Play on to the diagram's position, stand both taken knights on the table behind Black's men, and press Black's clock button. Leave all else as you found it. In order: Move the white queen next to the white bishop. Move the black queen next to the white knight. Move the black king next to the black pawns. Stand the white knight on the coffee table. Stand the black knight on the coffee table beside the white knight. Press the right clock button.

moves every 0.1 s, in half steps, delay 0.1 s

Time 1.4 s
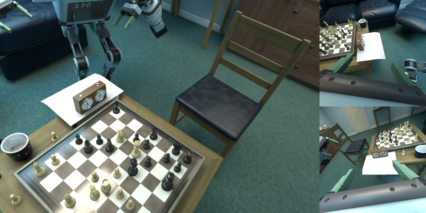C546 R365620469585544470461513409110e281618548 L465629507451562439441528576110e521657576

hold
B500501499
B501503495
B503506490
B504509486
B505513481
B506516477
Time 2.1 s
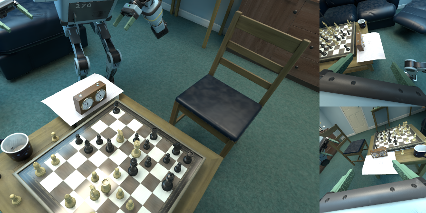C546 R365621470584543468458513410110e282618551 L465629506450562440443528577110e523657573

B508518472
B509521468
B510523464
B512526460
B513528457
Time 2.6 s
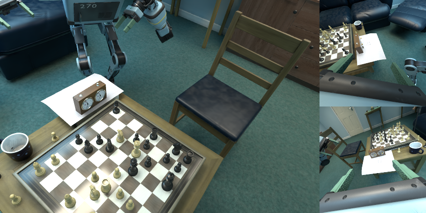C546 R363620476580543459449513415110e290618566 L467629501443562446452528583110e531657561

B513530454
B514532451
B515533448
B516535446
B517536444
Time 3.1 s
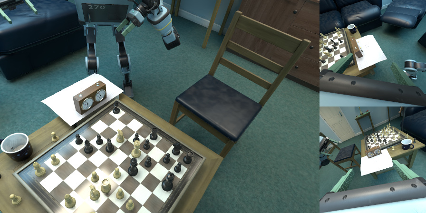C546 R361620486571543445434513426110e305618588 L467629492435562457468528590110e542657539

B517537443
B517538441
B518538441
B518538440
B518538440
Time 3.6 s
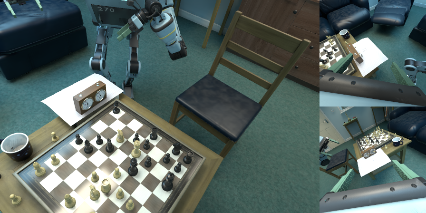C546 R361620499557543431420513442110e329618610 L466629481427562473488528595110e549657511

B517538441
B517538441
B517537443
B517536444
B516535446
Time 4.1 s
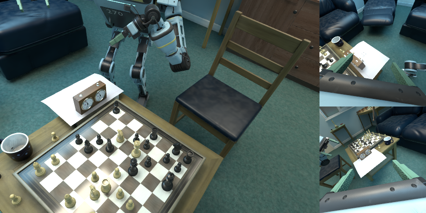C546 R364620511541543420409513461110e357618627 L463629471423562490510528596110e550657482

B515533449
B514531451
B513530454
B513528457
B512526460
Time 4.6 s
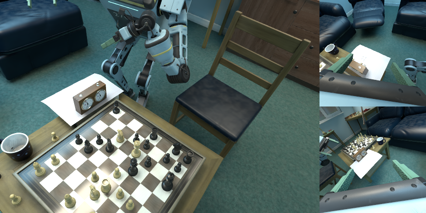C546 R368620521524543413403513479110e384618636 L458629462422562505528528592110e546657456

B510523464
B508520468
B507518473
B507515477
B506512481
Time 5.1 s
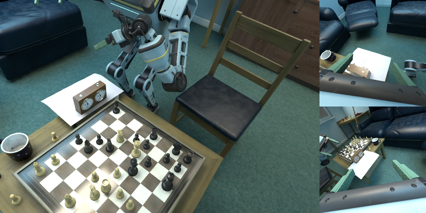C546 R373620528513543411401513492110e404618639 L453629458423562515540528587110e540657440

B504510485
B502507491
B501503495
hold
hold
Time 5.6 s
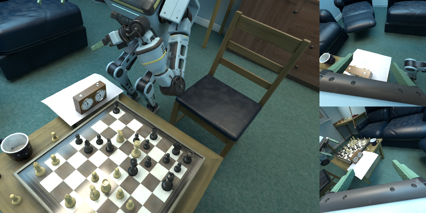C546 R375620529508544410401513497110e411618640 L452629456424562519544528585110e537657434

hold
L502500496497500499496
L510506478482504497500
L523510456462510495492
L538516431445520494500
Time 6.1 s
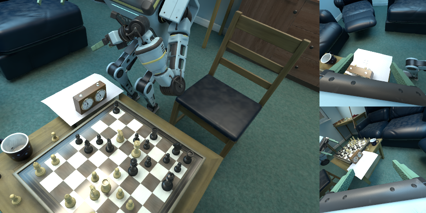C546 R374621530508543410401513497110e411618640 L452629454425564516545532583106e538656433

L547520411432530492490
L553522398423542488500
L556524391418550484490
L555526394418554480500
L555526397418558477490
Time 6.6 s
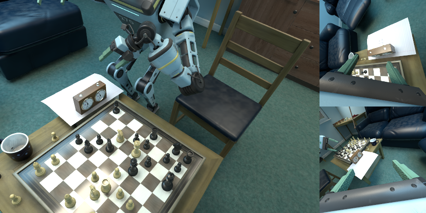C546 R374620530508543410401513497110e411618640 L465635430432573494568566531078e560645427

L552524403423560474500
L549524407426560470490
L547524411427562467500
L545524417430562465490
L542522423434562460500
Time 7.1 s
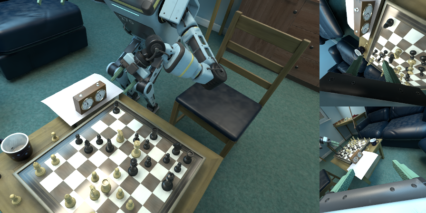C546 R374620530508543410401513497110e411618640 L478641403441577474575539447058e580632429

L540522427435562458496
L538522431438564456500
L536522436440564455500
L534522440442564451500
L530522445443564448500
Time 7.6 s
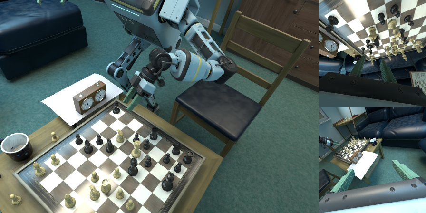C546 R374620530508543410401513497110e411618640 L489648384451577459531471409044e587623430

L527522448446564446500
L526522454450562444500
L525520459450562441500
L522520463454562439500
L518520468457562437500
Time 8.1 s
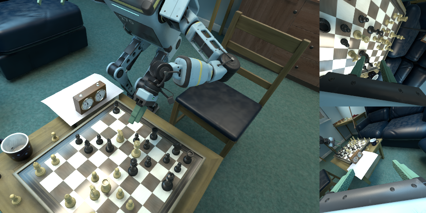C546 R374620530508544410401513497110e411618640 L496654370462575446456434439044e588620429

L516520472459562436500
L513518478461562435500
L511518484462558434500
L508516490468552440500
L506512494476542449500
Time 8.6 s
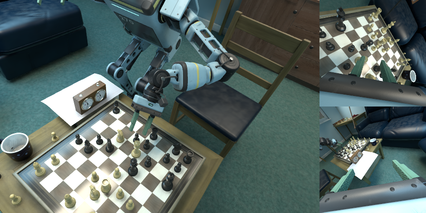C546 R374620530508544410401513497110e411618640 L500659363473572436406466503044e587620428

L502510496483530464500
L501508497489522474500
L502506499493512485500
L500504500
hold
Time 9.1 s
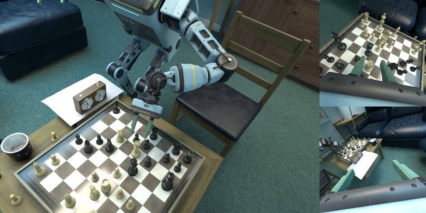C546 R374620530508544410401513497110e411618640 L501661362477569432405499531044e586620427

hold
hold
L500518496
L497538490
L494556487
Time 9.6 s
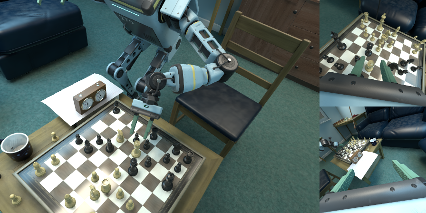C546 R374620530508543410401513497110e411618640 L501662362478569431405500531044e585620427

L496558486
L497554488e486516497
L498542489
L499528494
L499518498
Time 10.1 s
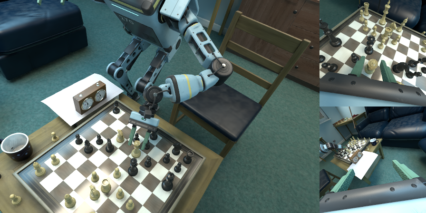C546 R374621530508544410401513497110e411618640 L500676358478569431405500531044e582626427

L499508498
hold
hold
L500500500502500499472
hold
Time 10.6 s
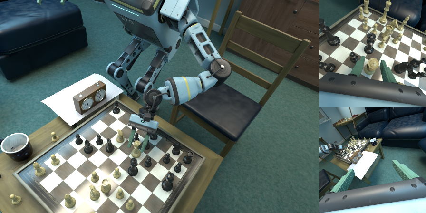C546 R374620530508544410401513497110e411618640 L500680358478569431405500531044e581627427

hold
hold
hold
hold
L499478498
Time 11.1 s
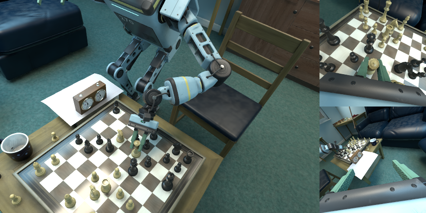C546 R374620530508544410401513497110e411618640 L500680358478570432405500531024e581627427

L495452496
L482430490
L465428481500502500500
L443442467500506500500
L424460455500508500500
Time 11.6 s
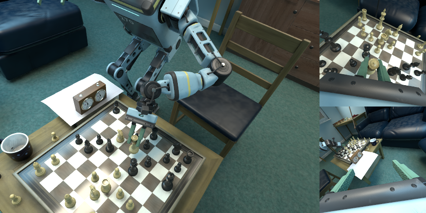C546 R374620530508543410401513497110e411618640 L496667355477570432405500532024e579624424

L412480450498510501500
L408492448498510501500
L407500446500510500500
L407500446500510500500
L407502446498510501500
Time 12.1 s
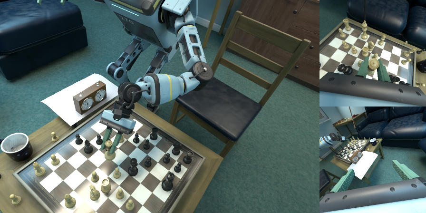C546 R374620530508544410401513497110e411618640 L473661342471570434408500540024e556627416

L409506450498508501500
L417520455498508501500
L427534460498508501500
L452544471497506499500
L474548483499504498500
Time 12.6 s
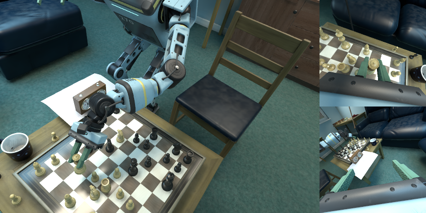C546 R374621530508544410401513497110e411618640 L451664330466570437412499547024e527625415

L489540493500502500500
L496526498
L502512499
hold
hold
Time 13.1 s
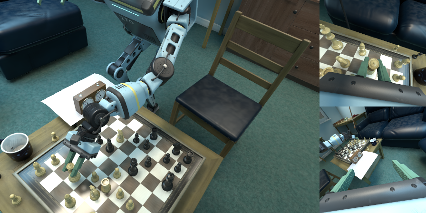C546 R374620530508544410401513497110e411618640 L445673327465569437413500549024e518626417

L497518502500502500500
L496534505
L498534504
L500522500
L498510501
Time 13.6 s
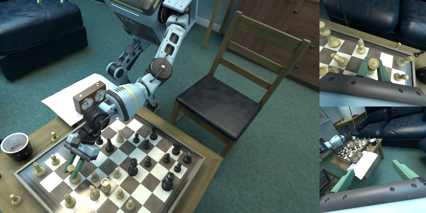C546 R374621530508544410401513497110e411618640 L445679327464569437413500550024e516628418

hold
hold
L501506502502502499520
hold
hold
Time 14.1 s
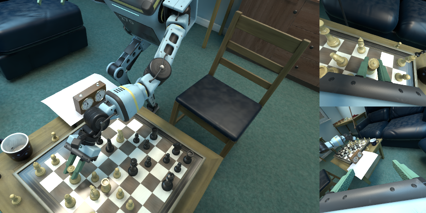C546 R374620530508543410401513497110e411618640 L445680327464569438414500550031e515628418

hold
hold
hold
L502476503
L505452509
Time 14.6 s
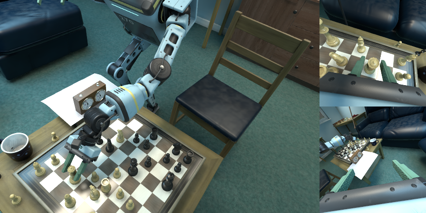C546 R374620530508544410401513497110e411618640 L445680328464570438414500551044e515628418

L511430514500498500500
L519426519
L548440522504496500500
L579468522508492498500e592490489
L600488522508488498500e597492495
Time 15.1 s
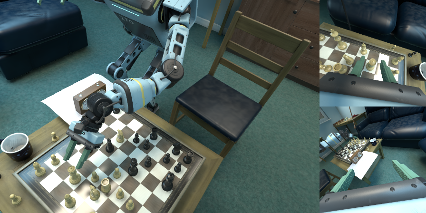C546 R374621530508543410401513497110e411618640 L450664332465570438413500549044e530626414

L607500522510488497500
L609502523510488497500
L609504523511488496500
L608504521510488497500
L603504520510488497500
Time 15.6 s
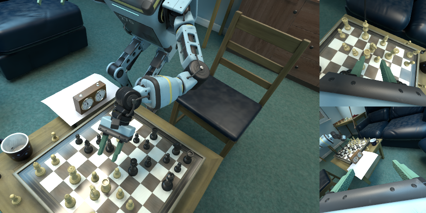C546 R374620530508543410401513497110e411618640 L476662337473575440408499540044e556624415

L585508517509490495500
L561510512507492496500
L535516507
L516516504502496499500
L504510502502498499500
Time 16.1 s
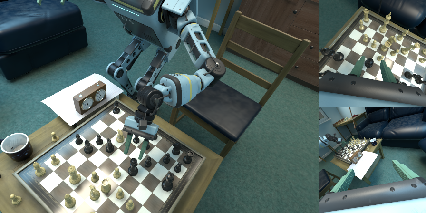C546 R374620530508543410401513497110e411618640 L498664342481580443405500532044e571621419

L500504500
hold
hold
L499524494
L499546487
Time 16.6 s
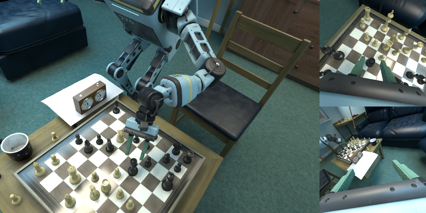C546 R374620530508544410401513497110e411618640 L499666342482581444405500531044e571622420

L498558485
L497552488
L498542492
L499524494
hold
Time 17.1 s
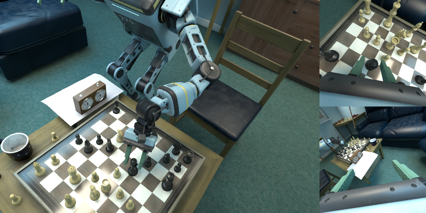C546 R374620530508544410401513497110e411618640 L498678339482581444405500531044e567627420

L500504500
L500500500500500500472
L500500500
hold
hold
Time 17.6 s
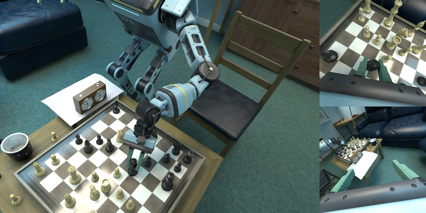C546 R374620530508544410401513497110e411618640 L498680338482581444405500531029e566627420

hold
hold
L497486511500500500490
L492470526
L485468549
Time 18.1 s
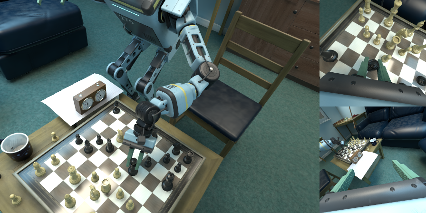C546 R374621530508544410401513497110e411618640 L498679339482581444405500531024e567627420

L479478569
L476490580
L478496579
L481500565
L485502549
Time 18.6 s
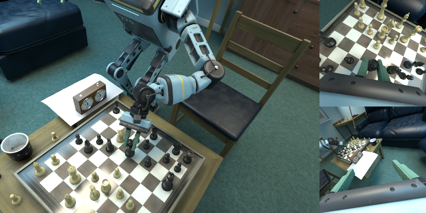C546 R374620530508543410401513497110e411618640 L493674357482581444405500531024e572626422

L491500531
L494500518500502500500
L498500508
hold
hold
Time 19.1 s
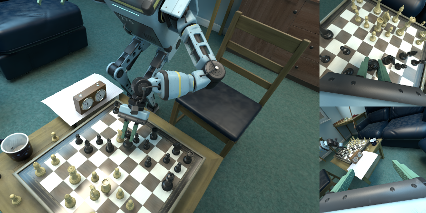C546 R374620530508544410401513497110e411618640 L490674365482581444405500531024e573627423

hold
L500518500
L501532502
L501532502
L498520501501500502500
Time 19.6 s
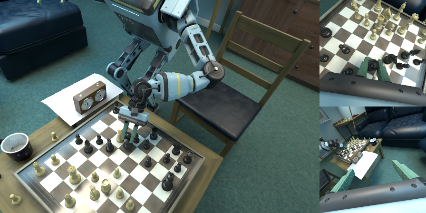C546 R374620530508544410401513497110e411618640 L491678365482581444405500531024e573628423

L498510501
hold
L500502500
hold
L500502500502500499520
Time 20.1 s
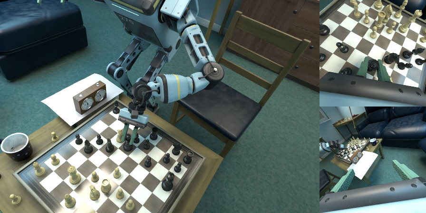C546 R374620530508543410401513497110e411618640 L490680365481581444405500531024e573629423

hold
hold
hold
hold
hold
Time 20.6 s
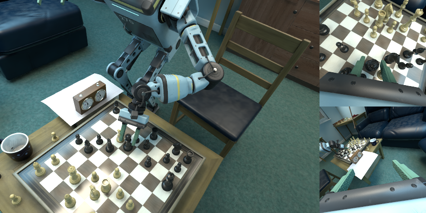C546 R374620530508544410401513497110e411618640 L490680366482581445405500531044e573629423

L501476506
L504450511
L508428514500498500500
L515424510e517462494
L540442481500492500500
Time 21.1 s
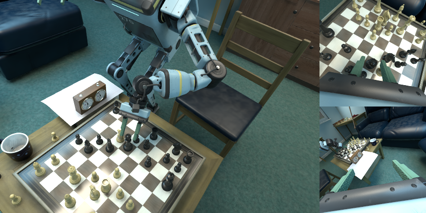C546 R374620530508543410401513497110e411618640 L491671368482581445405500531044e575626423

L567470448500486500500
L579488429500482500500
L582496423500482500500
L584500422500482500500
L583500424498482501500
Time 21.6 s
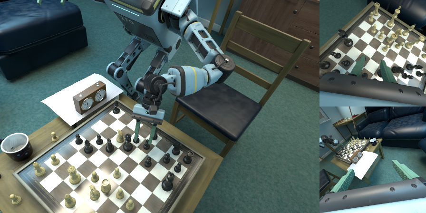C546 R374620530508543410401513497110e411618640 L508662354489581443402500519044e581619424

L581500425497482499500
L578500427499484498500
L563500438500486500500
L549500454500488500500
L531500470
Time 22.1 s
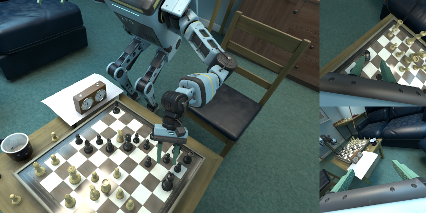C546 R374620530508543410401513497110e411618640 L527662336497581441400500505044e582617424

L517498482499496498500
L509500492
L503500498
hold
hold
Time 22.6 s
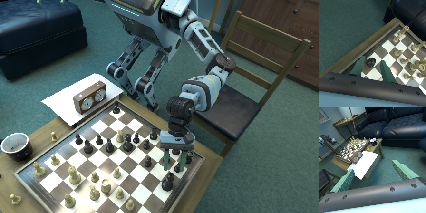C546 R374620530508544410401513497110e411618640 L534663330500581441400500500044e581617423

L500518496
L498536489
L498550485
L499554487498502501500
L500550488
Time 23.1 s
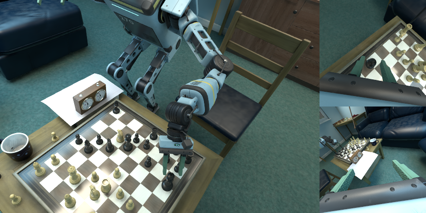C546 R374620530508544410401513497110e411618640 L533669328500581441400500500044e578620423

L499538491500500500500
L500526496e491504496
L499516498
L501506497
hold
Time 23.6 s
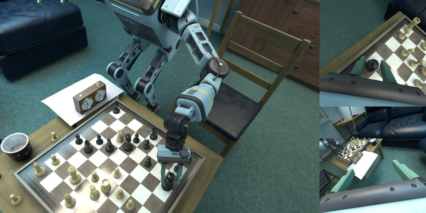C546 R374621530508544410401513497110e411618640 L533679326500581441400500500044e575623422

L500500500
L500500500500500500474
hold
hold
hold
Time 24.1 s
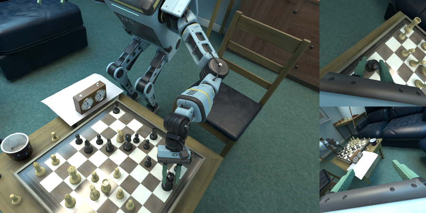C546 R374620530508544410401513497110e411618640 L533679325500581441400500500027e575623422

hold
hold
L500478500
L500452500
L501430502
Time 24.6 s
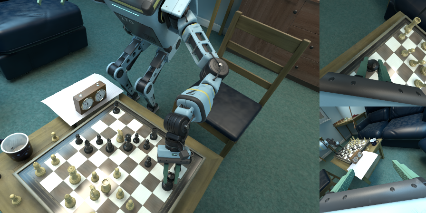C546 R374620530508544410401513497110e411619640 L533679326500581441400500500026e575623422

L498424508500498500500
L491428531500494500500
L481442558500490500500
L475466578500488500500
L471490592500484500500
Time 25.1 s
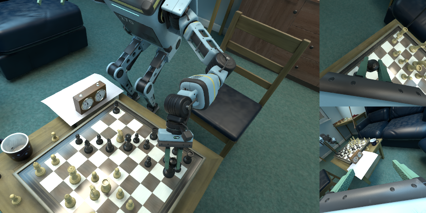C546 R374620530508544410401513497110e411618640 L531659332502581441400500496026e581616423

L470504597501484502500
L472512594501484502500
L478534576500486500500
L484556554502490499500
L490562530502494499500
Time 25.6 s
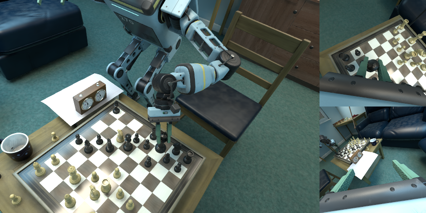C546 R374620530508543410401513497110e411618640 L524660356510580441402499482026e586616427

L496552509e496512500
L500538500
L500524500
hold
hold
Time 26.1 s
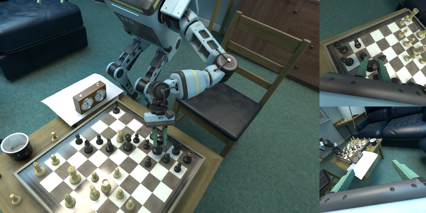C546 R374620530508544410401513497110e411618640 L523673360512581442402500480026e585620427

hold
L500518500
L501534502501498502500
L501532502
L501520502500500500500
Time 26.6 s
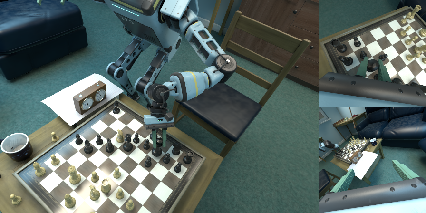C546 R374620530508544410401513497110e411618640 L523677360512581442402499479026e585621427

L500510500
L500504500
hold
hold
L500504500500500500520
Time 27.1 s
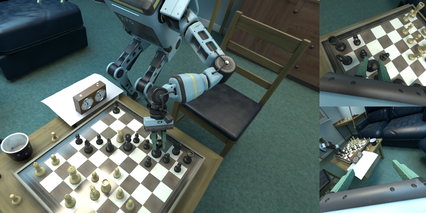C546 R374620530508543410401513497110e411618640 L523679360512581442402500479026e584622427

hold
hold
hold
hold
hold
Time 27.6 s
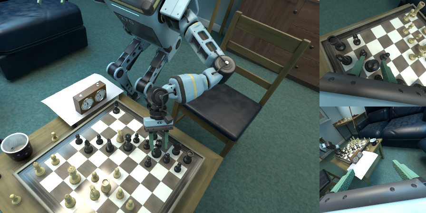C546 R374620530508544410401513497110e411618640 L523680360512581442402500479046e584622427

L499478503
L498456508
L492436514
L482432520503498501497
L454448525503490501500
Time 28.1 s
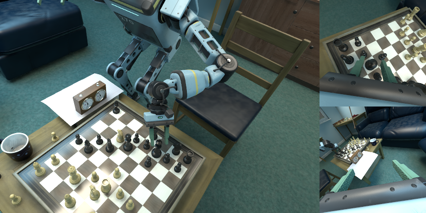C546 R374620530508543410401513497110e411618640 L523671362512581442402500479046e585620427

L425476531503484501497
L409494531503482501500
L406500531505480501500e402532466
L404502535505480501500e395526470
L406502533503480501500
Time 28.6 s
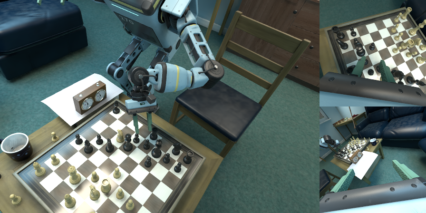C546 R374620530508544410401513497110e411618640 L504664370518583447406499466041e568626420

L412510532503480501500
L422518529504482502500
L450532518503488501500
L479540508
L497534502501498502500
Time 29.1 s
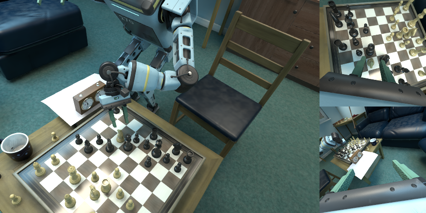C546 R374621530508544410401513497110e411618640 L482668378526585454413500451041e544632417

L500522500
L502510499500500500500
hold
hold
L504522495
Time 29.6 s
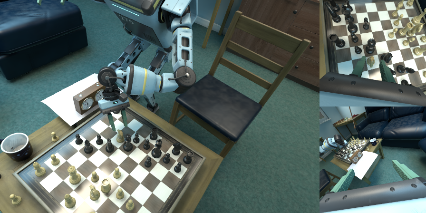C546 R374620530508544410401513497110e411618640 L482673378526585454413500450041e543635418

L505546490
L509558488
L507554489
L506540491
L504526495
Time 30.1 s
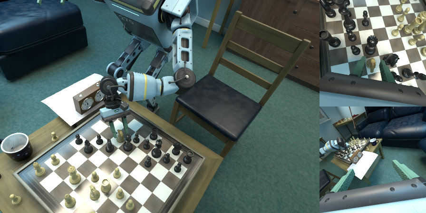C546 R374620530508544410401513497110e411618640 L483684375526585454413500450041e544638420

L501510497
hold
L500500500
L500500500498500501470
hold
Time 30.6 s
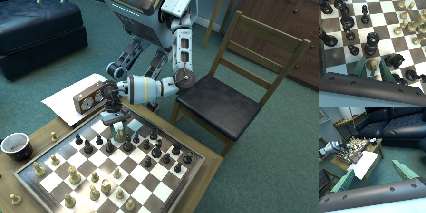C546 R374620530508544410401513497110e411618640 L484687375526585454413500450041e544639420

L500500500500500500500
hold
hold
hold
hold
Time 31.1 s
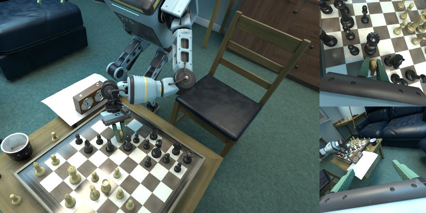C546 R374620530508544410401513497110e411618640 L484687375526585454413500450019e544639420

hold
L500476500
L500448500
L499424498
L501416502
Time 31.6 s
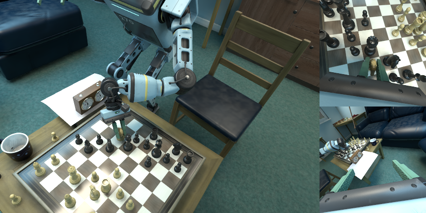C546 R374620530508544410401513497110e411618640 L484682375526585454413499450019e545637419

L514412503
L531418505500502500500e534452482
L563444508500506500500e571448490
L592472517502508499500e600462507
L606492520502510499500
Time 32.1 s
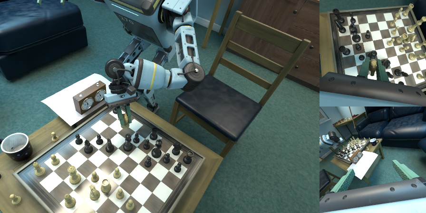C546 R374621530508543410401513497110e411618640 L491661376525585453412499452019e553626416

L608498521500510500500
L610500520502508499500
L610498520502508499500
L608500521500510500500
L608502521500510500500
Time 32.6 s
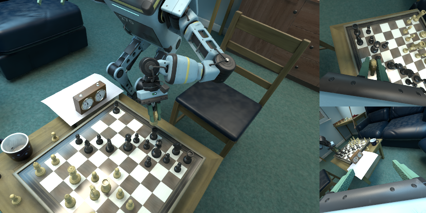C546 R374620530508543410401513497110e411618640 L517660381521585452409500459019e584617426

L606506520502510499500
L597516518502508499500
L577538515500506500500
L558558512500504500500
L540570508
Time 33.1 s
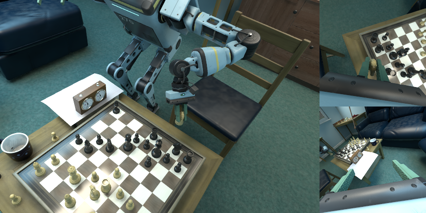C546 R374620530508543410401513497110e411618640 L547665386517585450405500468019e606597443

L529572506
L524574504500502500500
L524572504
L521566504
L518556503
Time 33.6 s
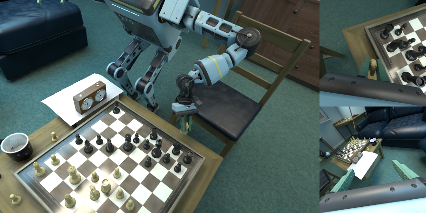C546 R374620530508544410401513497110e411618640 L555684388516585450405500469019e606598444

L514540503
L507524503
L503510501
hold
L500500500
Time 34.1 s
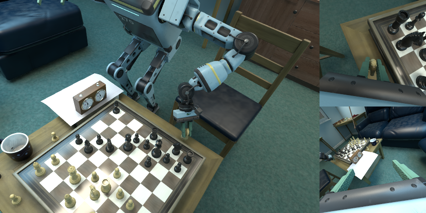C546 R374620530508544410401513497110e411618640 L558694388516585450405500469019e605601443

hold
L500502500
L500516500
L501532502
L501532502
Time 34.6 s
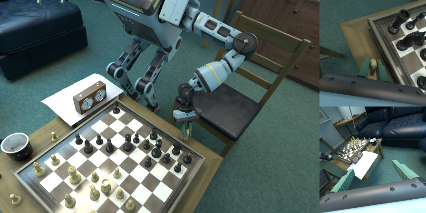C546 R374620530508543410401513497110e411618640 L558695388516585450405500469019e605602443

L500522500
L500510500
hold
hold
L500502500500500500520
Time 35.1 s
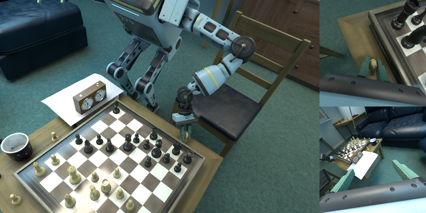C546 R374620530508543410401513497110e411618640 L559700389516585450405500469019e604605442

hold
hold
hold
hold
hold
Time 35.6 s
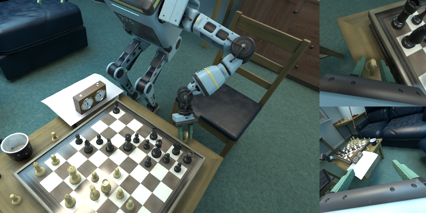C546 R374620530508544410401513497110e411618640 L559701389516585450405500469039e604605442

L496474505
L495448510
L496428516
L494418520
L485412518
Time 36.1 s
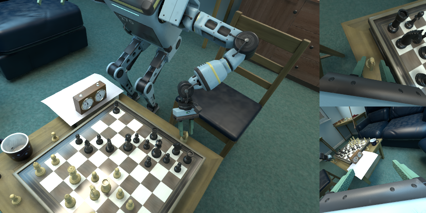C546 R374620530508543410401513497110e411618640 L558693390516585450405500469039e606599444

L473414514
L452426501
L430440489
L411464477
L400486467503500501500
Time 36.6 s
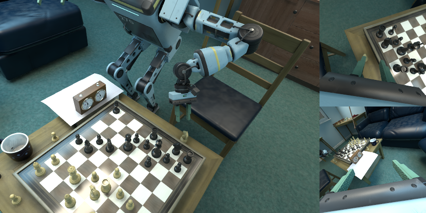C546 R374620530508543410401513497110e411618640 L547670393516585449405500469039e606595445

L397498461e424596432
L395500461e413582433
L394500459
L395502461500500500500
L396500460
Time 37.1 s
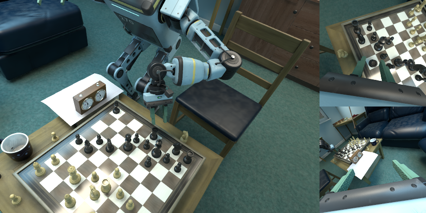C546 R374621530508544410401513497110e411618640 L519668383516586451405500470039e586619427

L396502460501500502500
L395502461
L395502461
L400504462500500500500
L406508464
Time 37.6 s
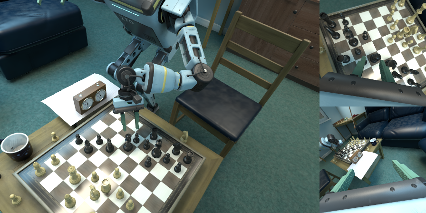C546 R374620530508544410401513497110e411618640 L491668372516586452405500470039e557629417

L424516471
L445524479
L468526486501500502500
L487520494
L497512499
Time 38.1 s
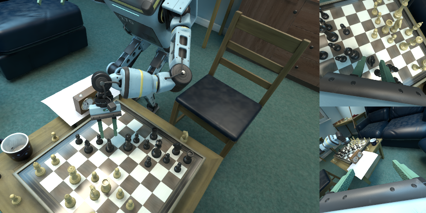C546 R374621530508544410401513497110e411618640 L473672366516586452405501469039e537631416

hold
hold
hold
L506522494
L511546491498500501500
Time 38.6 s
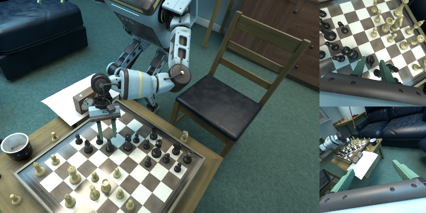C546 R374620530508544410401513497110e411619640 L472674365515587453405500469039e537632416

L512556488
L506552487
L502538492
L501524495
L501510497
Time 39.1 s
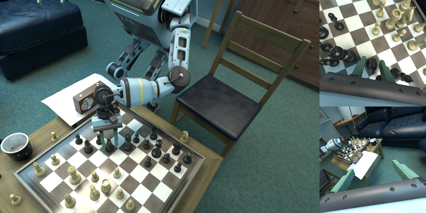C546 R374620530508544410401513497110e411619640 L474686363515587452405500469039e537636418

hold
hold
L500500500500500500472
hold
hold
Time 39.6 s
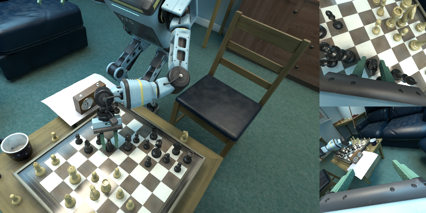C546 R374620530508544410401513497110e411619640 L474687362515586452405500469032e537636418

hold
hold
hold
hold
hold
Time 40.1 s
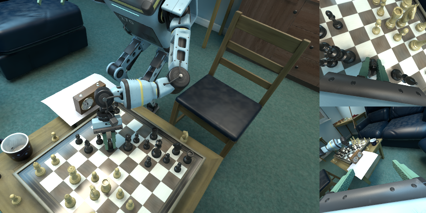C546 R374620530508544410401513497110e411619640 L474688362515586452405500469019e537636418

L500476500e502484492
L500448500
L500426500
L502416503
L513410506500504500500
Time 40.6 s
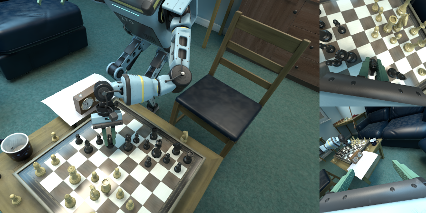C546 R374620530508543410401513497110e411618640 L474678362515586452405499469019e538632416

L528416516502508499500
L550432528502516499500
L570454539499522498500
L586476549500524500500
L590492553502526499500
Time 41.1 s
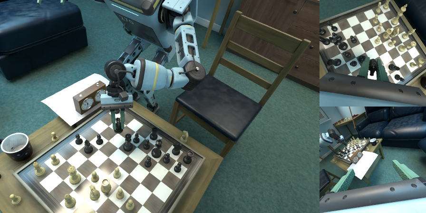C546 R374621530508543410401513497110e411618640 L482659367511586451402500478019e553625415

L593500554502528499500
L594502555502530499500
L594502555502530499500
L593502554502528499500
L593500554502528499500
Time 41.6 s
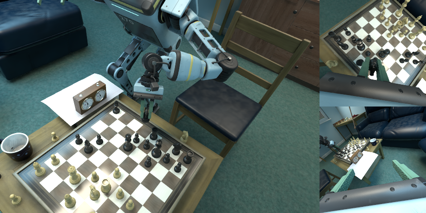C546 R374620530508543410401513497110e411619640 L510657383497586449400500507019e587616427

L591502555503528501500
L586512553501528502500
L581526549500526500500e552398590
L565548538502520499500e527438561
L545566524500514500500
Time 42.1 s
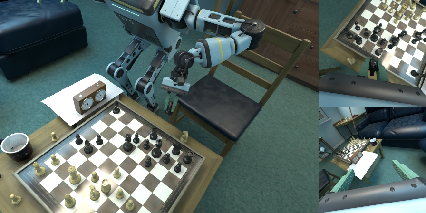C546 R374620530508543410401513497110e411618640 L534660397484586452405501532019e610588451

L525578515500510500500
L511576507500506500500
L504578502
L500576500500502500500
L500568500
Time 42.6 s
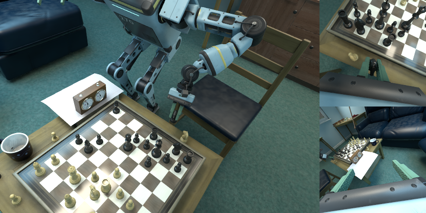C546 R374620530508544410401513497110e411619640 L540680401480586454408500540019e610589451

L500556500500502500500
L500540500
L500526500
hold
hold
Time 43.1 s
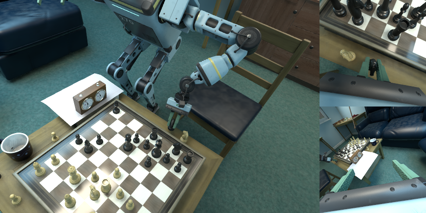C546 R374620530508544410401513497110e411619640 L540693400480586454409500541019e608597446

hold
hold
hold
hold
hold
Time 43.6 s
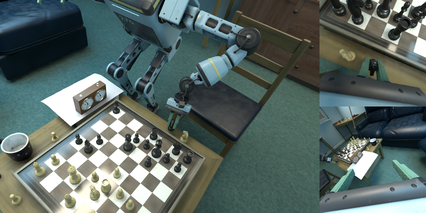C546 R374620530508544410401513497110e411619640 L540694401480586454409500541019e608597446

L497518499
L497534499
L500532500
L501520502
L501512502
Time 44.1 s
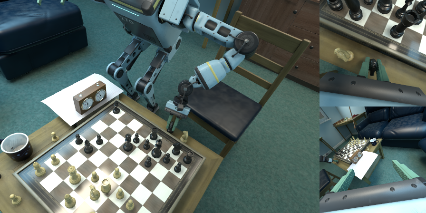C546 R374620530508544410401513497110e411619640 L540699400480586454409500541019e606601444

hold
L500500500
hold
L500500500502500499520
hold
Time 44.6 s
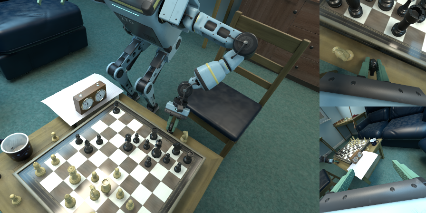C546 R374620530508544410401513497110e411619640 L540700401480586454409500541019e606601444

hold
hold
hold
hold
hold
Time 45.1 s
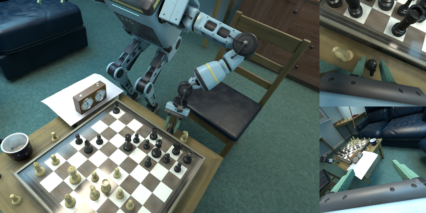C546 R374620530508544410401513497110e411619640 L540700400480587455409500541039e606601444

hold
hold
hold
L503478505
L504454511
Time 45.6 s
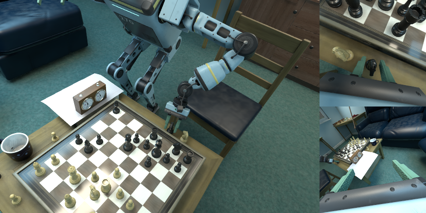C546 R374620530508544410401513497110e411619640 L540700400480587455409500541039e606601444

L504432514
L497422514498502501492
L470424509498506501500e509472518
L439434499500510500481e498506497
L416454488500512500500e485540472
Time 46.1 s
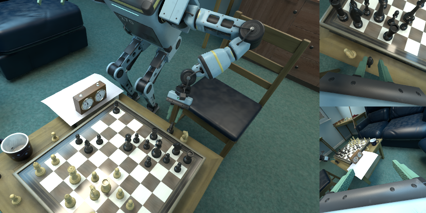C546 R374620530508543410401513497110e411618640 L538683404479586454410500543031e609591449

L403472482500512500490
L394476480499514503500
L395476481499516503494
L396476490498516501500
L394476499498516501500
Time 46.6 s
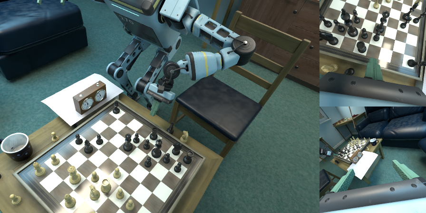C546 R374620530508544410401513497110e411618640 L512673400472586457416500554000e601606438

L395476512498516501500
L398478524498518501500e423546453
L402478538498520501500
L406478550498520501500
L414480563501520502500
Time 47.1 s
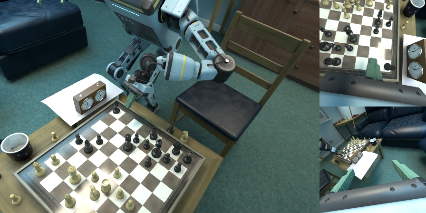C546 R374620530508544410401513497110e411618640 L484667405465585461426500567000e581621425

L420480572501520502500
L427480581498518501500
L434482584498518501500
L438484584500518500500
L440484583501518502500
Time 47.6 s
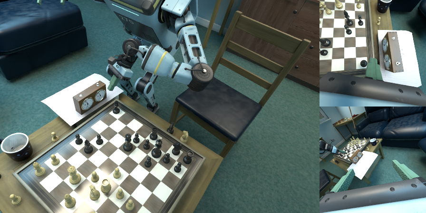C546 R374620530508544410401513497110e411618640 L463661425458585468439500580000e559630418

L451486567501514502500
L464492549500510500500
L476494533500508500500
L486496520
L494498509
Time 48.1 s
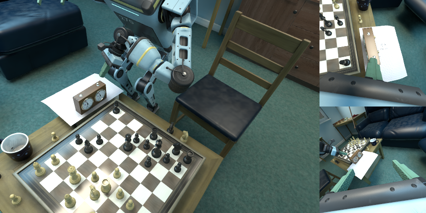C546 R374620530508544410401513497110e411618640 L452658440454585473449500586000e541633417

hold
hold
hold
L488512491
L475524482
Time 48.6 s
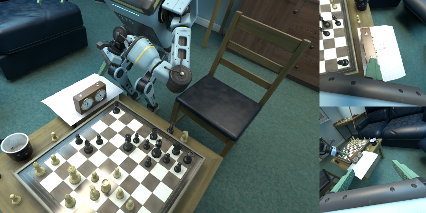C546 R374620530508544410401513497110e411618640 L451658442454585473450500587000e539634417

L473534482500502500500
L478538487
L489538493
L496534498
L499524498
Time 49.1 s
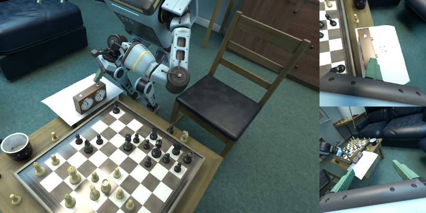C546 R374620530508544410401513497110e411618640 L445667439454585474451500587000e538637419

L500516500
L500510500
hold
hold
L500488500
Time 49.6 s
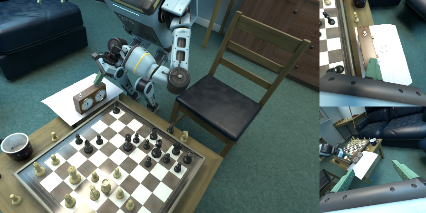C546 R374620530508543410401513497110e411618640 L445670438453584473451500587000e539638420

L503464498500500500516
L514438489
L530428477500500500540
L550436463502500499540
L564446455502500499540
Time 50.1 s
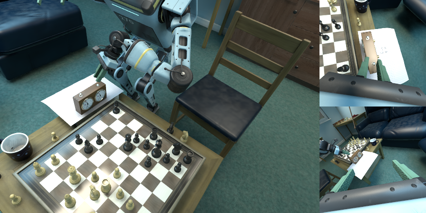C546 R374620530508543410401513497110e411618640 L449658436453584473451500587030e541632417

L568452450500500500540
L566456451500500500540
L553464461500500500537
L539474472
L526484482
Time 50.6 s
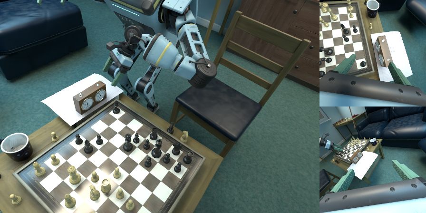C546 R374620530508543410401513497110e411618640 L465646424453585474451500587102e562621416

L516490488
L508494493
hold
hold
hold
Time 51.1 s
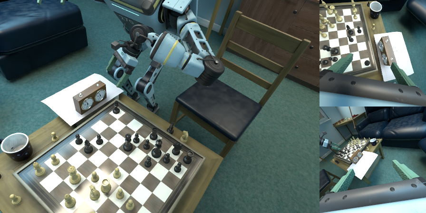C546 R374620530508543410401513497110e411618640 L469643421453585474451500587110e567618417

hold
hold
hold
hold
hold
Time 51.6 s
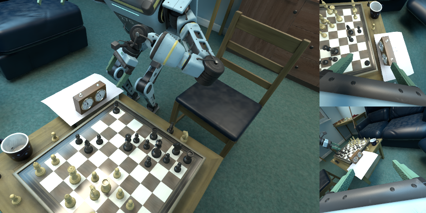C546 R374620530508544410401513497110e411618640 L469643421454585474451500587110e567618417

hold
hold
hold
hold
hold
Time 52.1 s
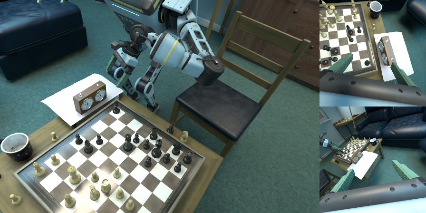C546 R374620530508544410401513497110e411618640 L469643421454585474451500587110e567618417

hold
hold
hold
hold
hold
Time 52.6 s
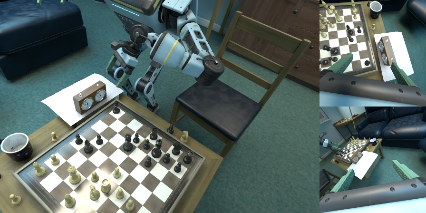C546 R374620530508544410401513497110e411618640 L469643421454585474451500587110e567618417

done
